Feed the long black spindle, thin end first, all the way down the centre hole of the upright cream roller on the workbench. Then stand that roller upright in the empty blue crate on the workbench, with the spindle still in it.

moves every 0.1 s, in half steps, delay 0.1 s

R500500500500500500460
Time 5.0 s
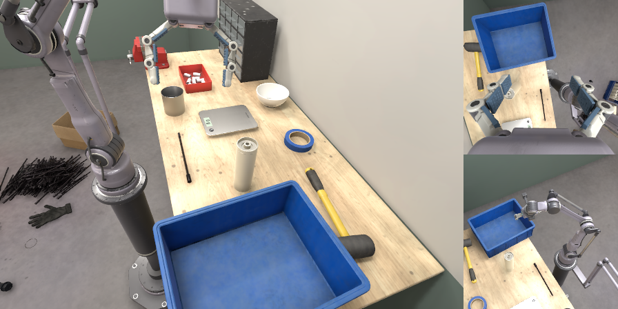C545 R484551341500590457401494486106

R498502504502500501460
R495508511504500502460
R488522528510500502460
R482538549518498503467
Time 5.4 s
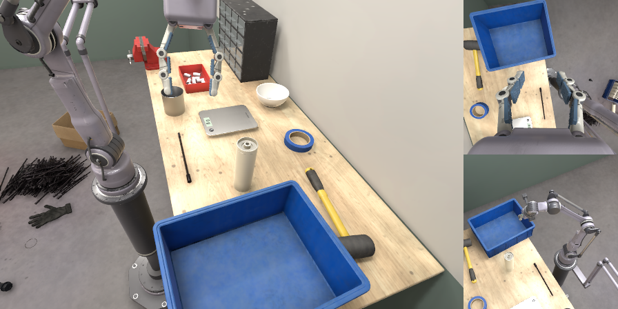C545 R484552343500591459401493486058

R476554562522498505500
R474568567524498506500
R475576565526498505500
R475580559526498505500
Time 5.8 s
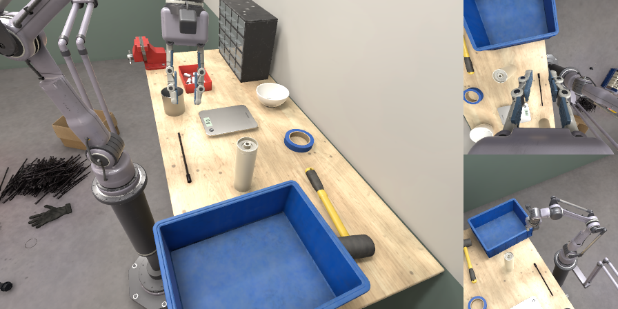C545 R479565357497597474402493484032

R477584553524498506500
R481586551524498504500
R482588547524496504500
R482590542524496504500
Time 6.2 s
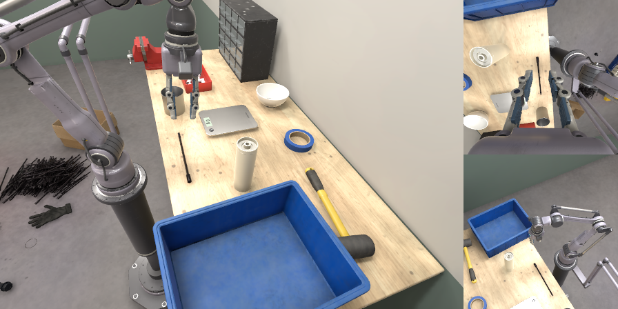C545 R475582367494599490402493481032

R483590541524498504500
R486592538525496502500
R488594534525496502500
R488594529525496502500
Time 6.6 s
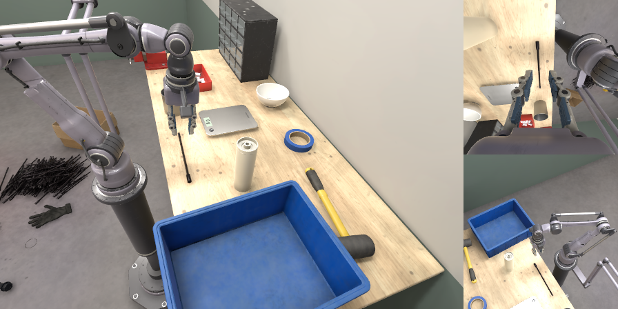C545 R471602376492599508403494477032

R490592524526496500500
R492590518526494500500
R493580510520496500500
R498566506513498501500
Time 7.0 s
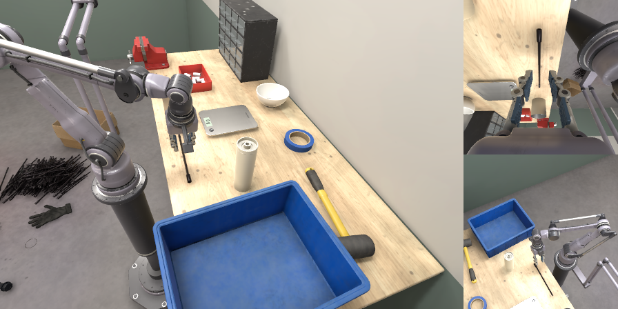C545 R469626382490595529404499472032

R499544502
R500522500
R501508498
R501502498
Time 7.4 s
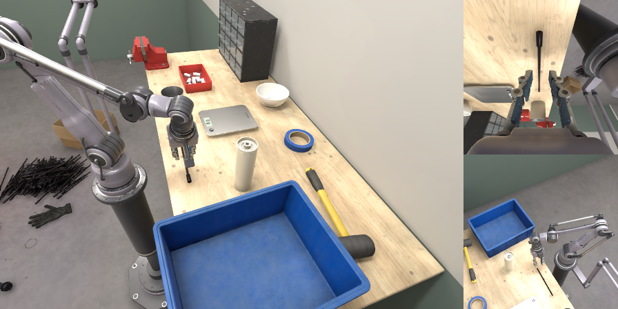C545 R469634383490594533404500472032

hold
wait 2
R500506500
R502514501
R503532499
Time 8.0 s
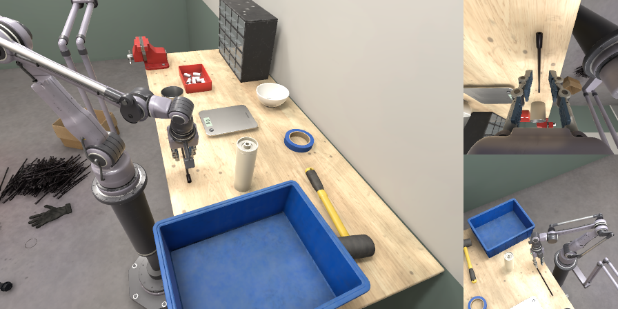C545 R469635382490594533404500472032

R504548500
R504556502
R502554501
R500542500
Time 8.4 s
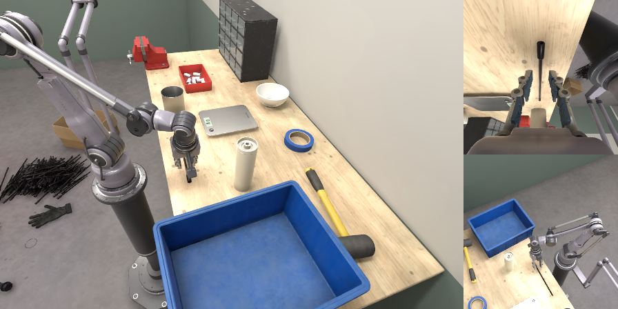C545 R470644383490594533404500472032

R500530500
R500516500
R501506498
hold
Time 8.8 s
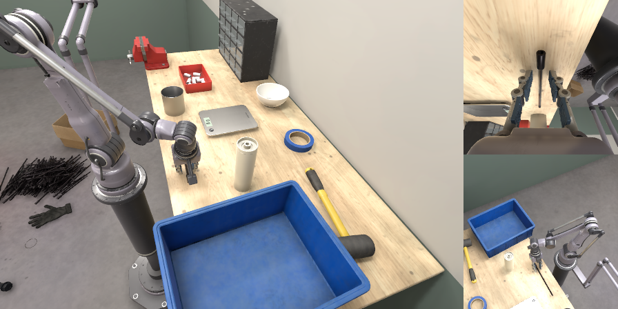C545 R470652383490594533404500472032

R500502500
hold
hold
R500500500500500500468
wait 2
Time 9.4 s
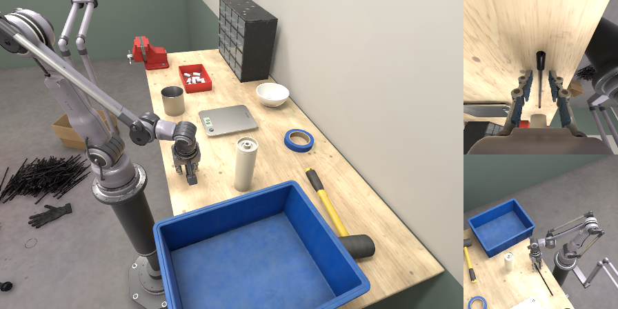C545 R470652382490594532404500472032

hold
hold
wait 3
R500490500
R503476497
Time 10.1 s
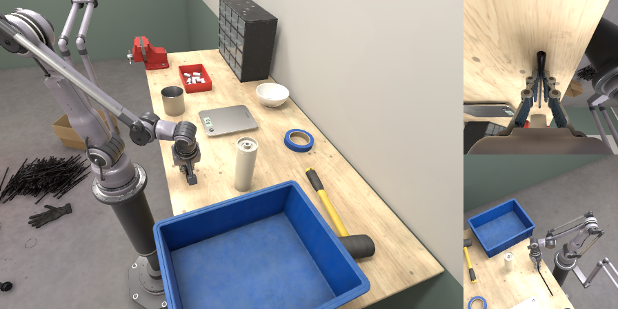C545 R470652382490594532404500472008

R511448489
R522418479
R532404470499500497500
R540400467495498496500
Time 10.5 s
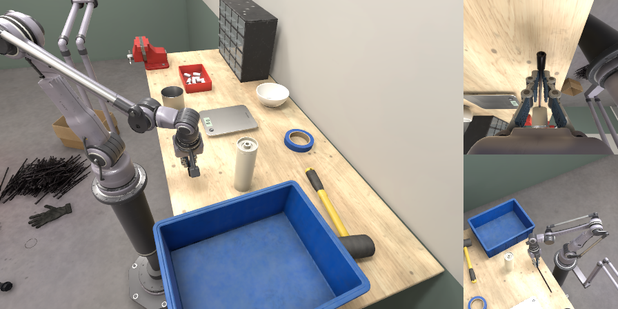C545 R473638379490594532404500472008

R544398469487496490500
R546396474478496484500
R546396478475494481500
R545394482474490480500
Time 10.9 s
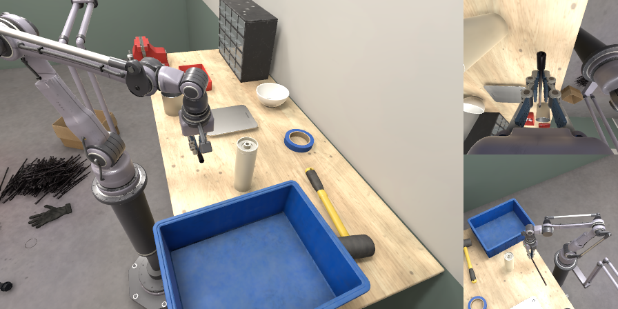C545 R482615373498598520405504469008

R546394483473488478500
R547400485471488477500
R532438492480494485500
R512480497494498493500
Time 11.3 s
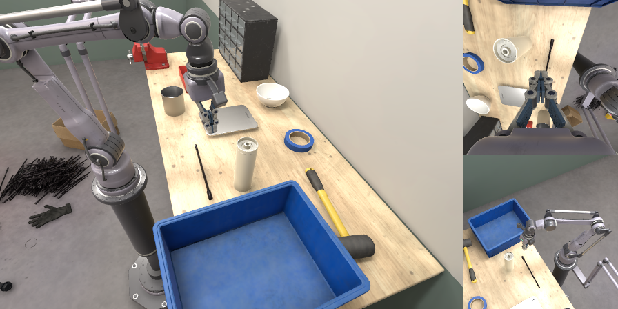C545 R492593369512599500409511459000

hold
hold
R498508499503502503532
R494522498506504507500
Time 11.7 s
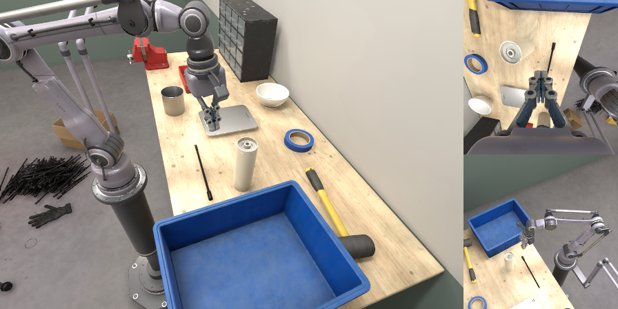C545 R492592369514599500410512459000

R488550497511506511500
R484576497515510515500
R483594499516510518500
R486600498517510516500
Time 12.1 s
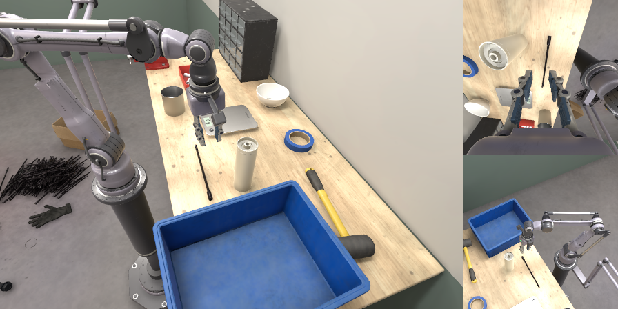C545 R490605368504600508406507466032

R490600498516508513500
R493596497514506513500
R495582496509504508500
R499562493505504504500
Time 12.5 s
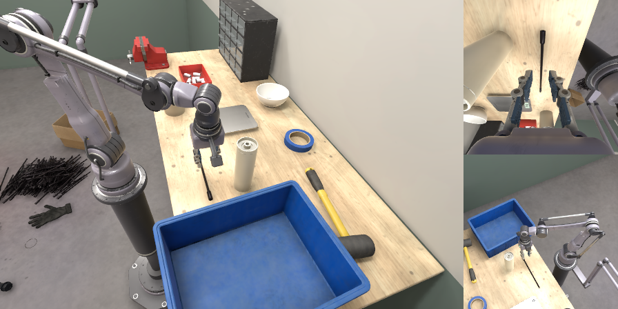C545 R488625368496598519404502471032

R502538494503502503500
R502518496
hold
R500500500
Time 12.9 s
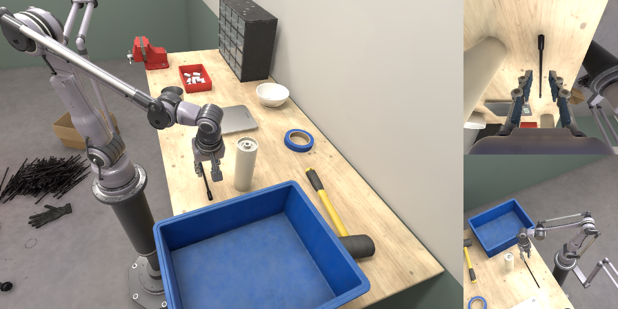C545 R488635367494597522404500472032

hold
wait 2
R500506500
R499514502
R498532504502500501500
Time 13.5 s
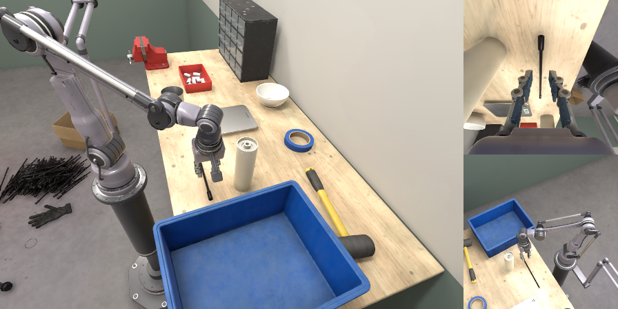C545 R488635367494597522404500472032

R498548504504500500500
R499554502504500500500
R499552502504500502500
R499542502
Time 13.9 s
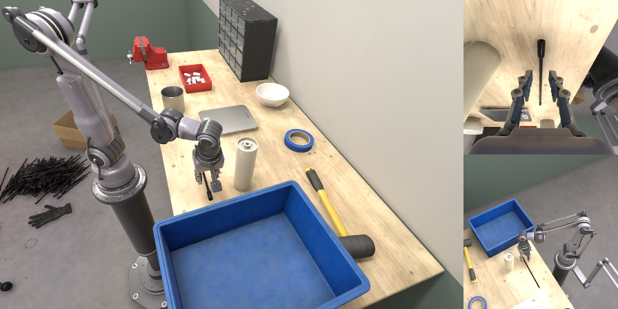C545 R488646368493597525404500472032

R500528500
R500516500
R501508498
hold
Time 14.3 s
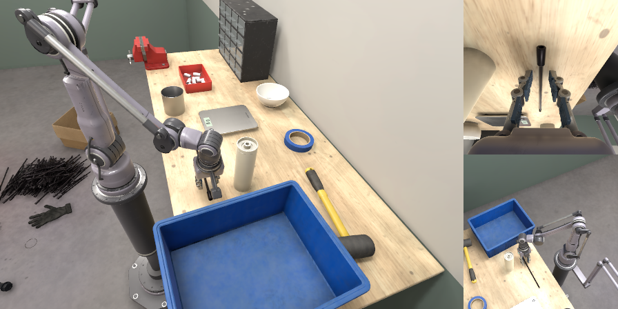C545 R488652368493597525404500472032

hold
hold
R500502500500500500468
hold
hold
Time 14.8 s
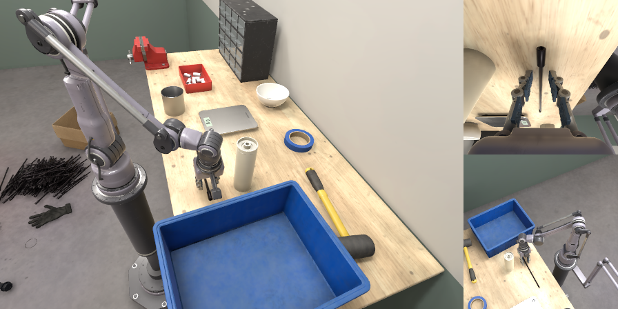C545 R488652368493597525404500472027

hold
hold
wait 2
R500492500
R501478498
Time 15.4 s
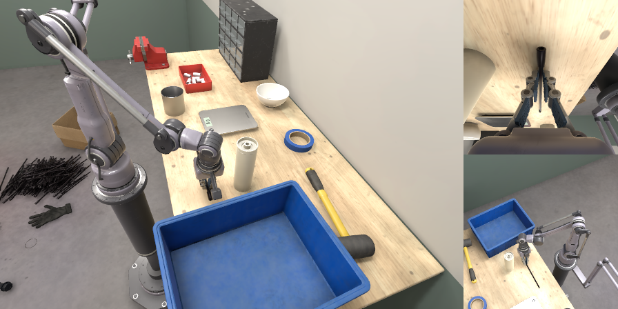C545 R488652368493597525404500472008

R507448494
R514418488
R520402484496498498500
R525396482493498497500
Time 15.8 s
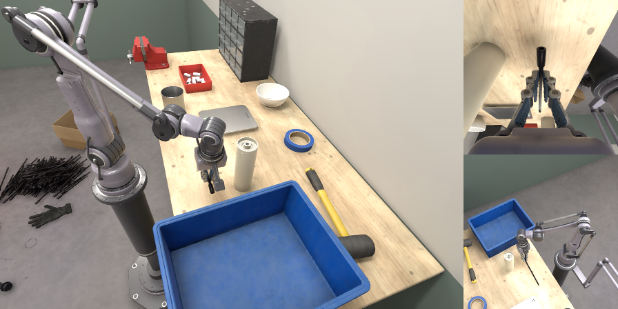C545 R490638366493597524404500472008

R528392486484496491500
R528390490476494485500
R528390495472492484500
R529390497470490483500
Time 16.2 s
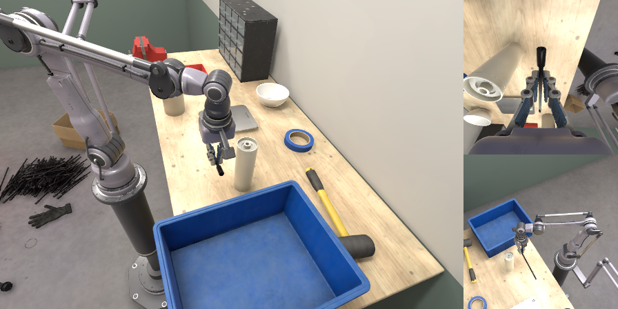C545 R495614363500600510405503468008

R532390501467490480500
R533390503467488475500
R534390506468484473500
R535390508466480473500
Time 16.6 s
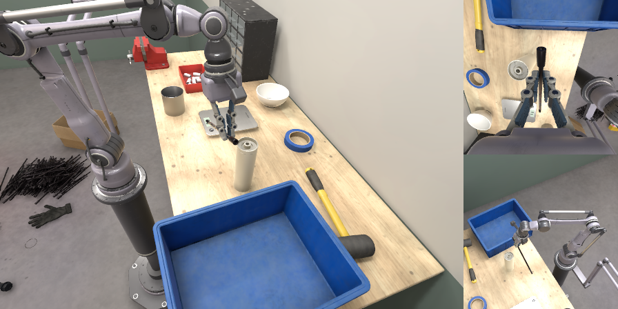C545 R501593363513598488408508461008

R535392515463478469500
R533396518460474466500
R530406521461468464500
R525416524462466462500
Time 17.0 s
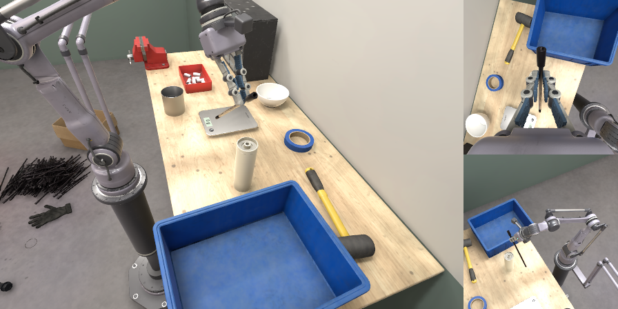C545 R509567366542584465421514440008

R518432525462464462500
R511446526464460463500
R504464528467458464500
R496478524469458465500
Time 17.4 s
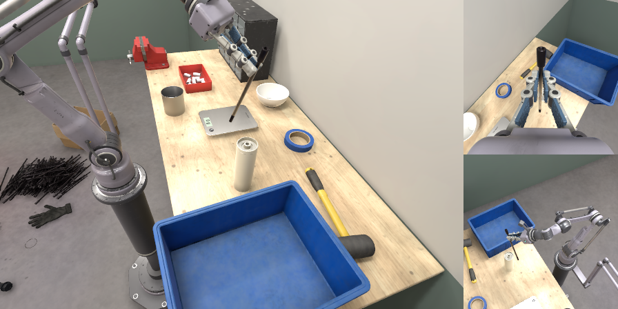C545 R512553372573556461446512417008

R491492520470458468500
R491502516474462474500
R498510506484474482500
R506514496491484490500
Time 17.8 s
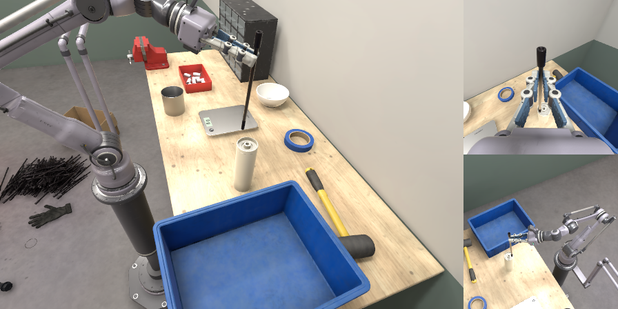C545 R510552376592531476475502403008

R508512492
R504506495
R503502499
hold
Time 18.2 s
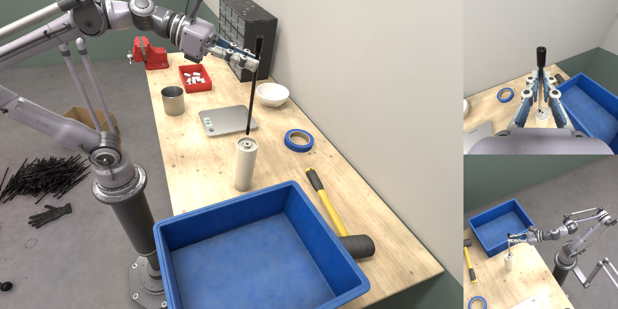C545 R512554375594528480479500402008

R500500500498500499500
hold
hold
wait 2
R500504496
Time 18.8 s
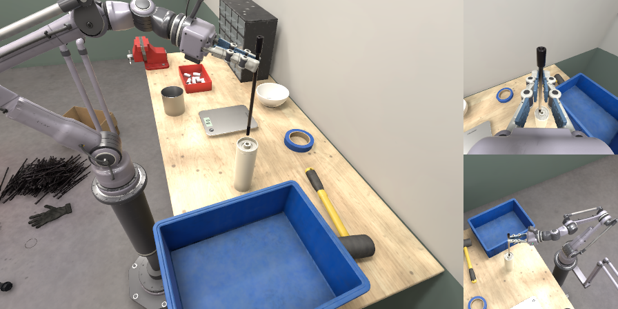C545 R512554375594528480479500402008

R499510491
R498512490
R498512490
R500508494
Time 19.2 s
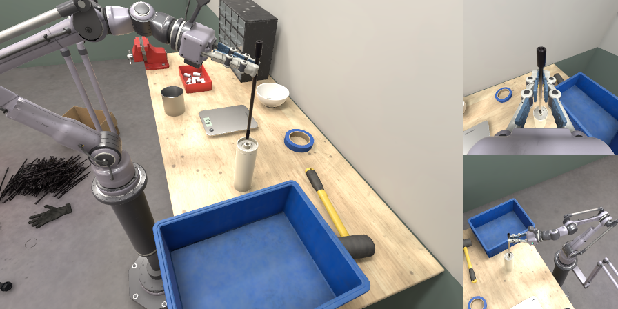C545 R511556373594527480479500402008

R501504498
R500502500
hold
hold
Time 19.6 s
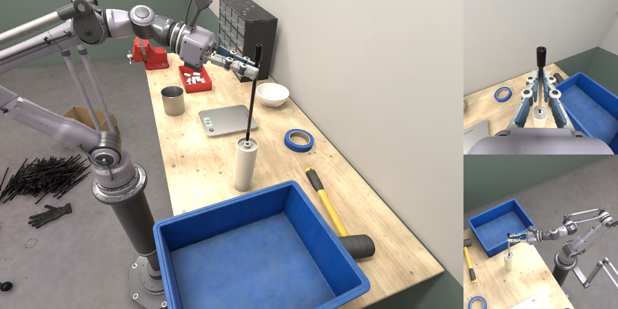C545 R512557373594528480479500402008

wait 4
R500502500
R501504498
R501508498
R503510499
R503510499
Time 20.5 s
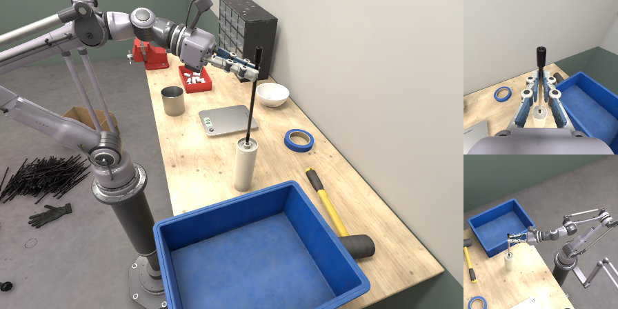C545 R512558373594528480479500402008

R501510498
R500506500
hold
hold
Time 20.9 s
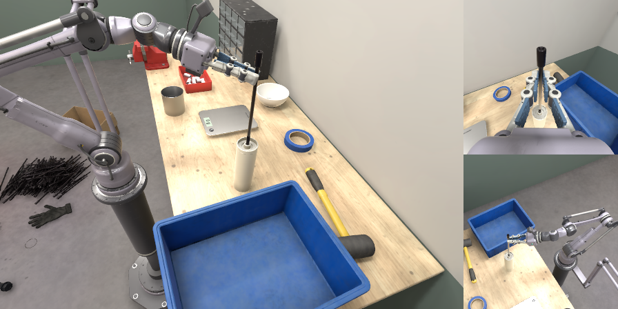C545 R512560372594528480479500402008

hold
R500504500
R500512500
R498530499
R498550499
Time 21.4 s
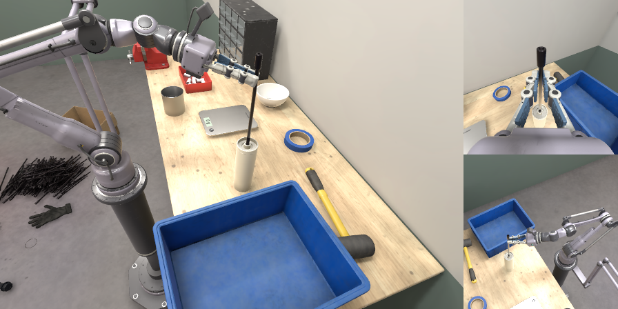C545 R512561372594528480479500402008

R498572499
R497588501
R497596501
R500596500
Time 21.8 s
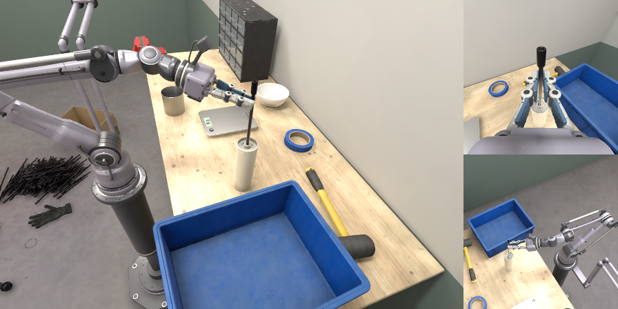C545 R512579372594527480479500402008

R500592500
R498586499
R497568501
R497548501
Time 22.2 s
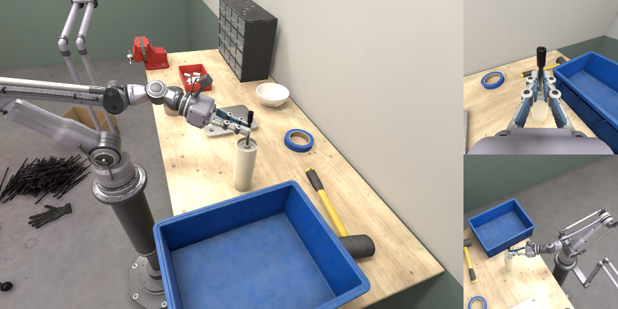C545 R512599372594527480479500402008

R500528500
R500512500
R500504500
hold
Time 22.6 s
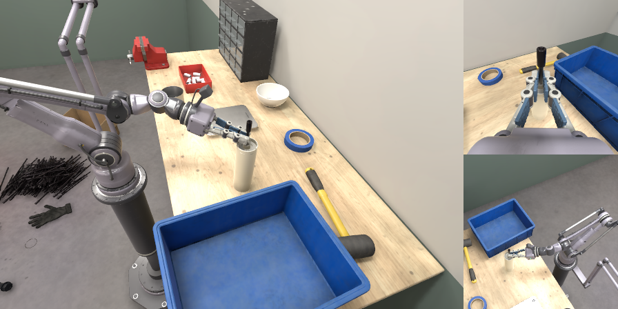C545 R512604372594527480479500402008

hold
R500498500500500500540
R500498500500500500540
R500500500500500500540
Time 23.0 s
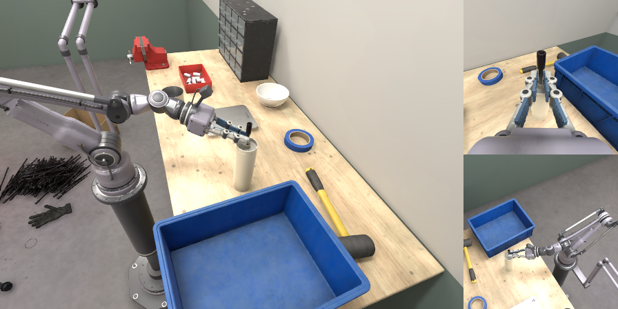C545 R512604373594528480479500402019

R500500500500500500540
R500500500500500500537
hold
hold
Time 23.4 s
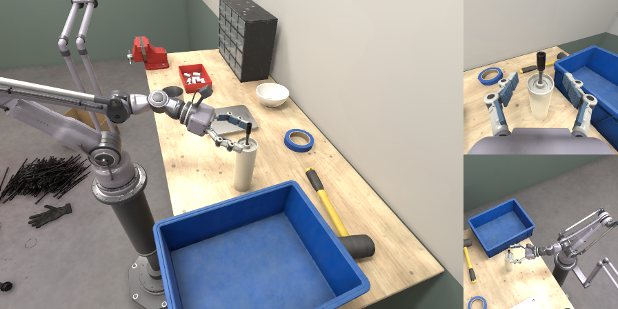C545 R512604373594528480479500402089

hold
hold
R500502500501500503500
R503508499503500508500
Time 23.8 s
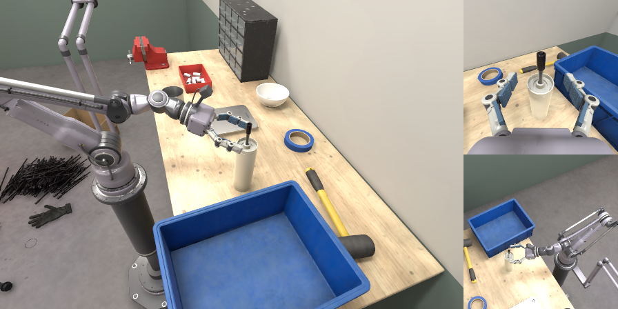C545 R512604373594528480479500402088

R505516498505500519500
R509524499506500531500
R511532500508500538500
R513534499508500543500
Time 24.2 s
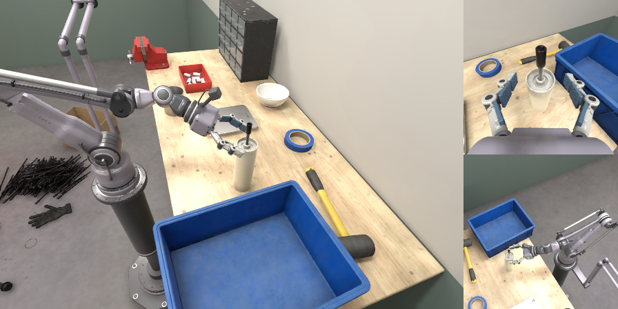C545 R513609372588544481479500402088

R512532498509500541500
R509528499509500536500
R506518502505498524500
R504510502502498512500
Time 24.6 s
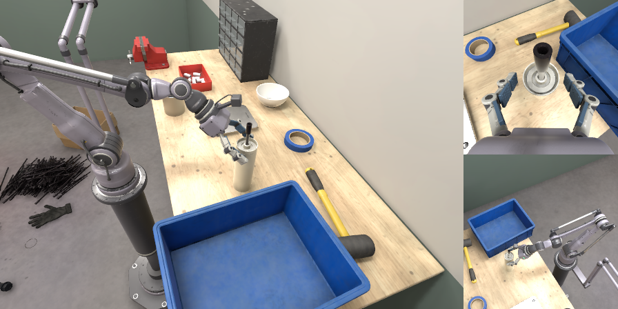C545 R516615372573566484479500402088

R502504501500500504500
hold
hold
hold
R500500500500500500460
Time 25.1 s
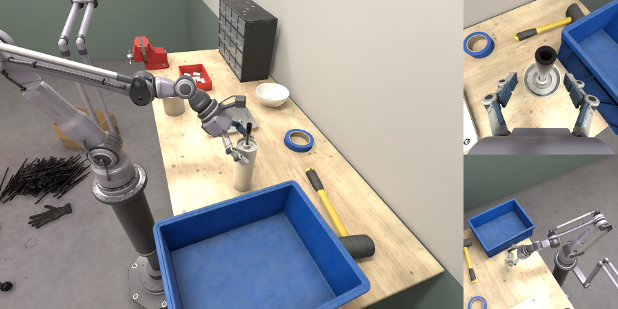C545 R516616372569570485479500402088

R500500500500500500460
R500500500500500500460
R500500500500500500460
R500502500500500500490
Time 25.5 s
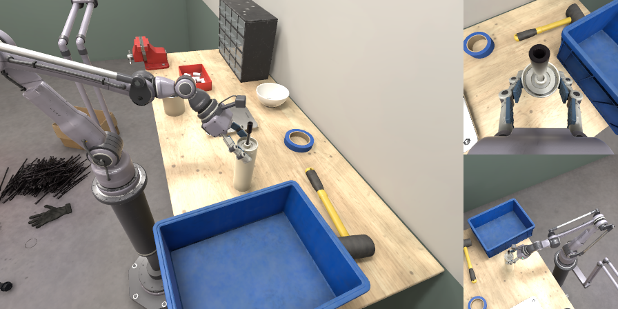C545 R516616372569570485479500402059

R500502500500500500490
R500502500500500500490
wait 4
R500492500
R500478500
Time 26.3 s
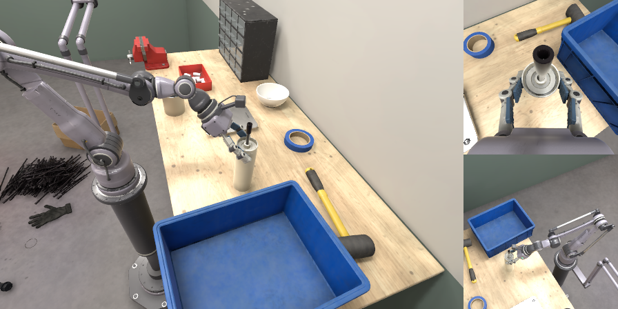C545 R516616372570570485479500402059

R501448498
R502422496
R501404492500502500500
R502396486500506500500
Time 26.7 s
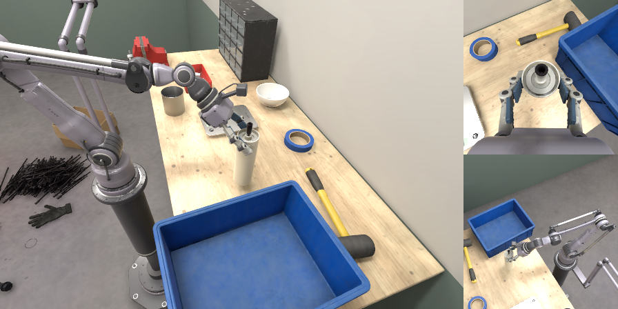C545 R516605372569571485479500402059

R502396475501508498500
R504400465499510497500
R503408451499514497500
R503418436500518500500
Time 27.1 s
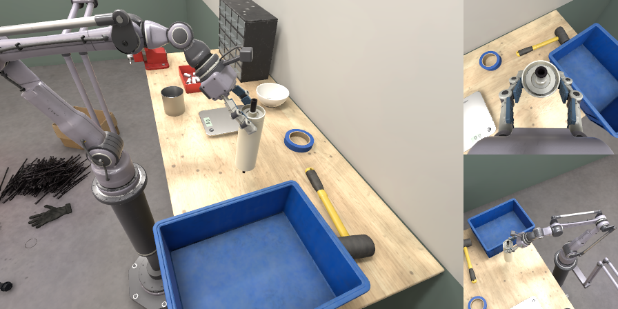C545 R516583366568571482474500403059

R503434421500522500500
R503448410498524499500
R504462402498526499500
R504476398498528499500
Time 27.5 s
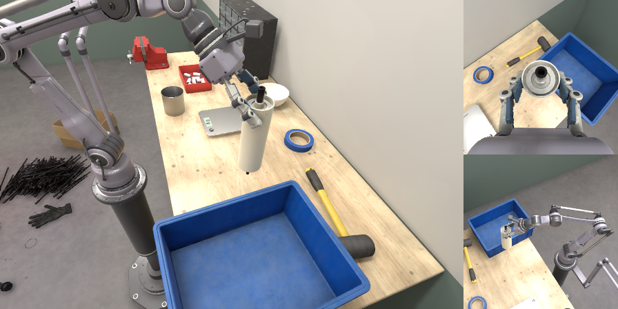C545 R517568350564571471459500409059

R503494395498526499500
R502510397498526499500
R501528400498524499500
R501544405500522500500
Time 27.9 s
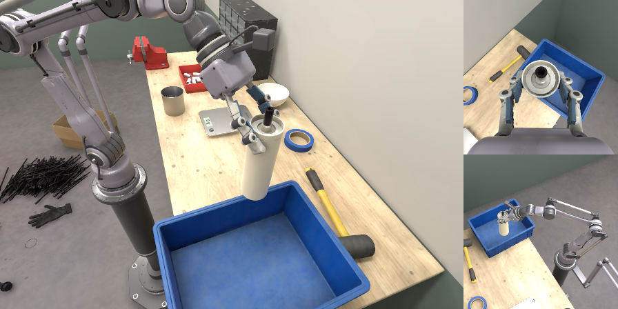C545 R517566327557571459442500419059

R503560416500518500500
R501574431500516500500
R500588448500512500500
R501594461500508500500
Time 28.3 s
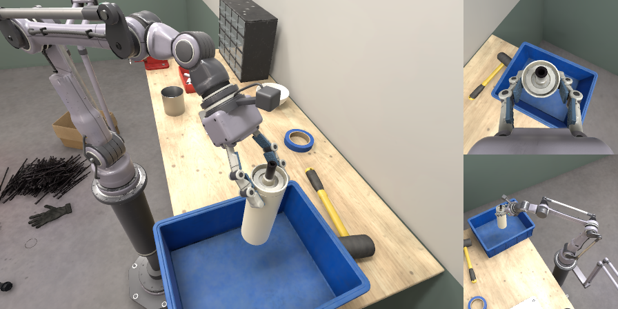C545 R518579308551571451431500428059

R500594474
R500590485500502500500
R498576495
R498562499
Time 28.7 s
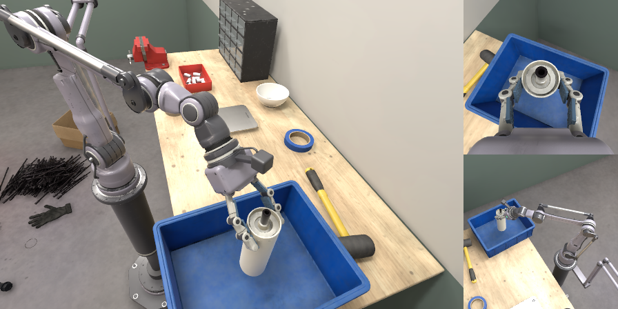C545 R518599301550570449428500431059

R498548499
R498538499
R500528500
R499520502
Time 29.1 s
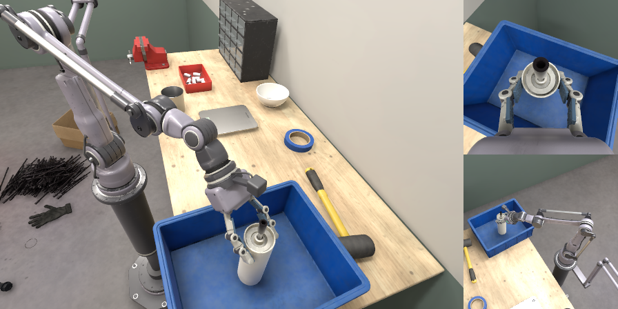C545 R518611301549570449428500431059

R499512502499502502500
R500506500
R500502500
hold
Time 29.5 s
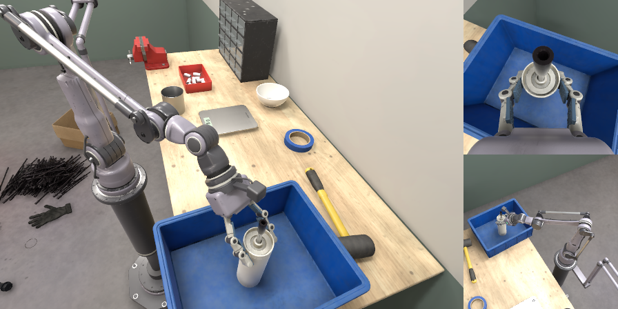C545 R518614301548570448427500431059

hold
R500502500500500500537
hold
hold
hold
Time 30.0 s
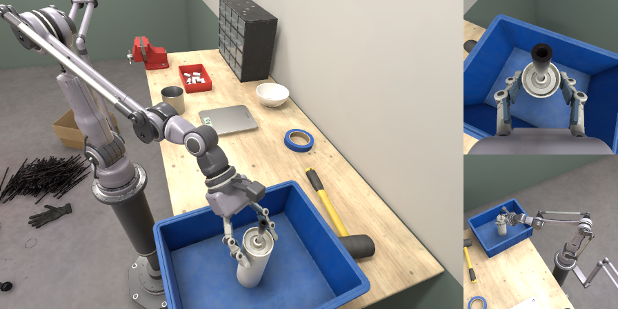C545 R518615301549570448427500431078

hold
hold
R498498504
R492494508
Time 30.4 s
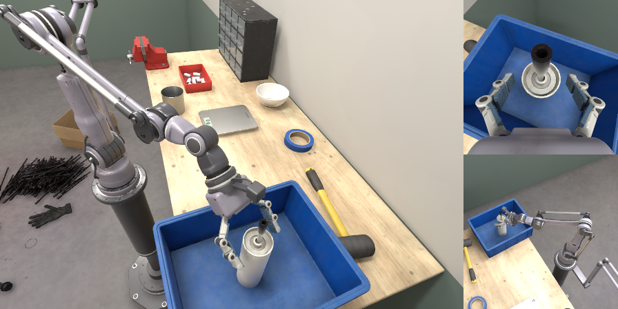C545 R518615301549570448427500431096

R481482520
R466464535
R457450545
R454438548
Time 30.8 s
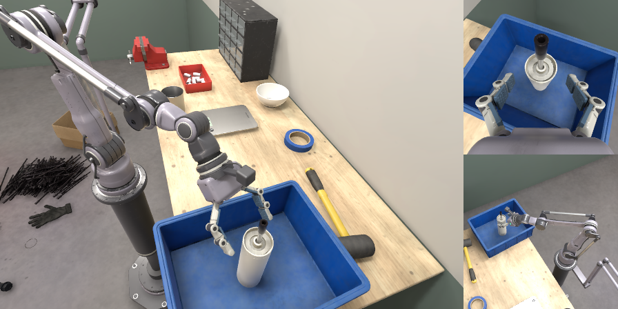C545 R512609307549570448427500431096

R457434545
R463434541
R472444531
R484464517
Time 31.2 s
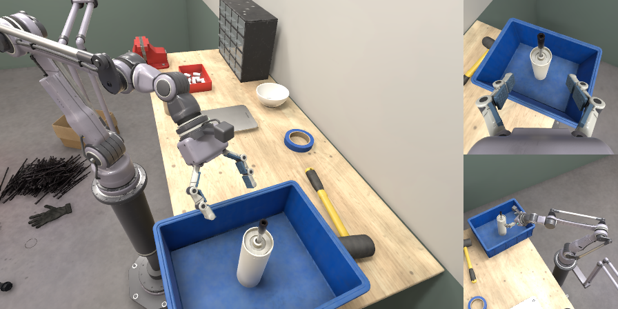C545 R504596315549571448427500431096

R492484508
hold
hold
hold
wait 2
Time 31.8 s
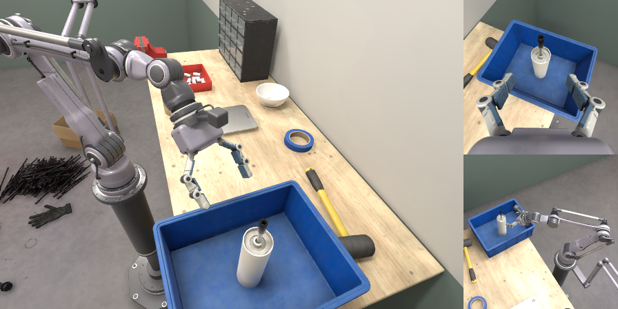C545 R501591318549570448427500431096

hold
hold
hold
hold
R500498500
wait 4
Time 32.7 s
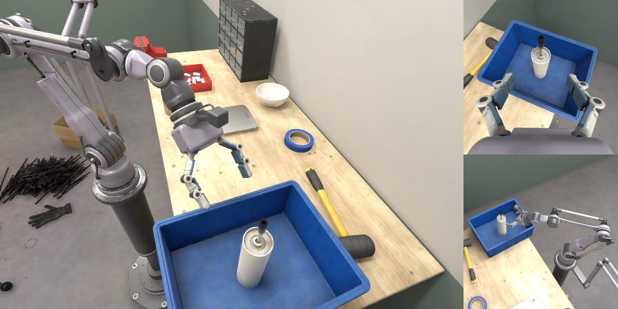C545 R501591318549570448427500431096

hold
hold
hold
hold
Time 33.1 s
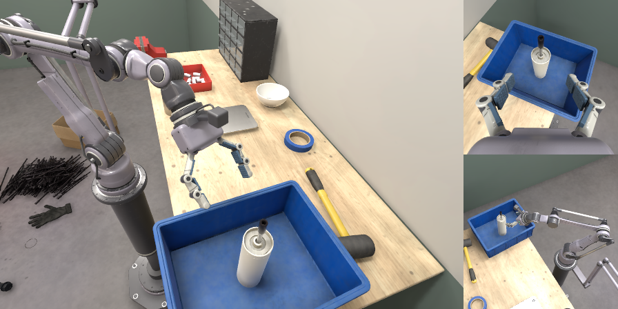C545 R501591318549570448427500431096

done
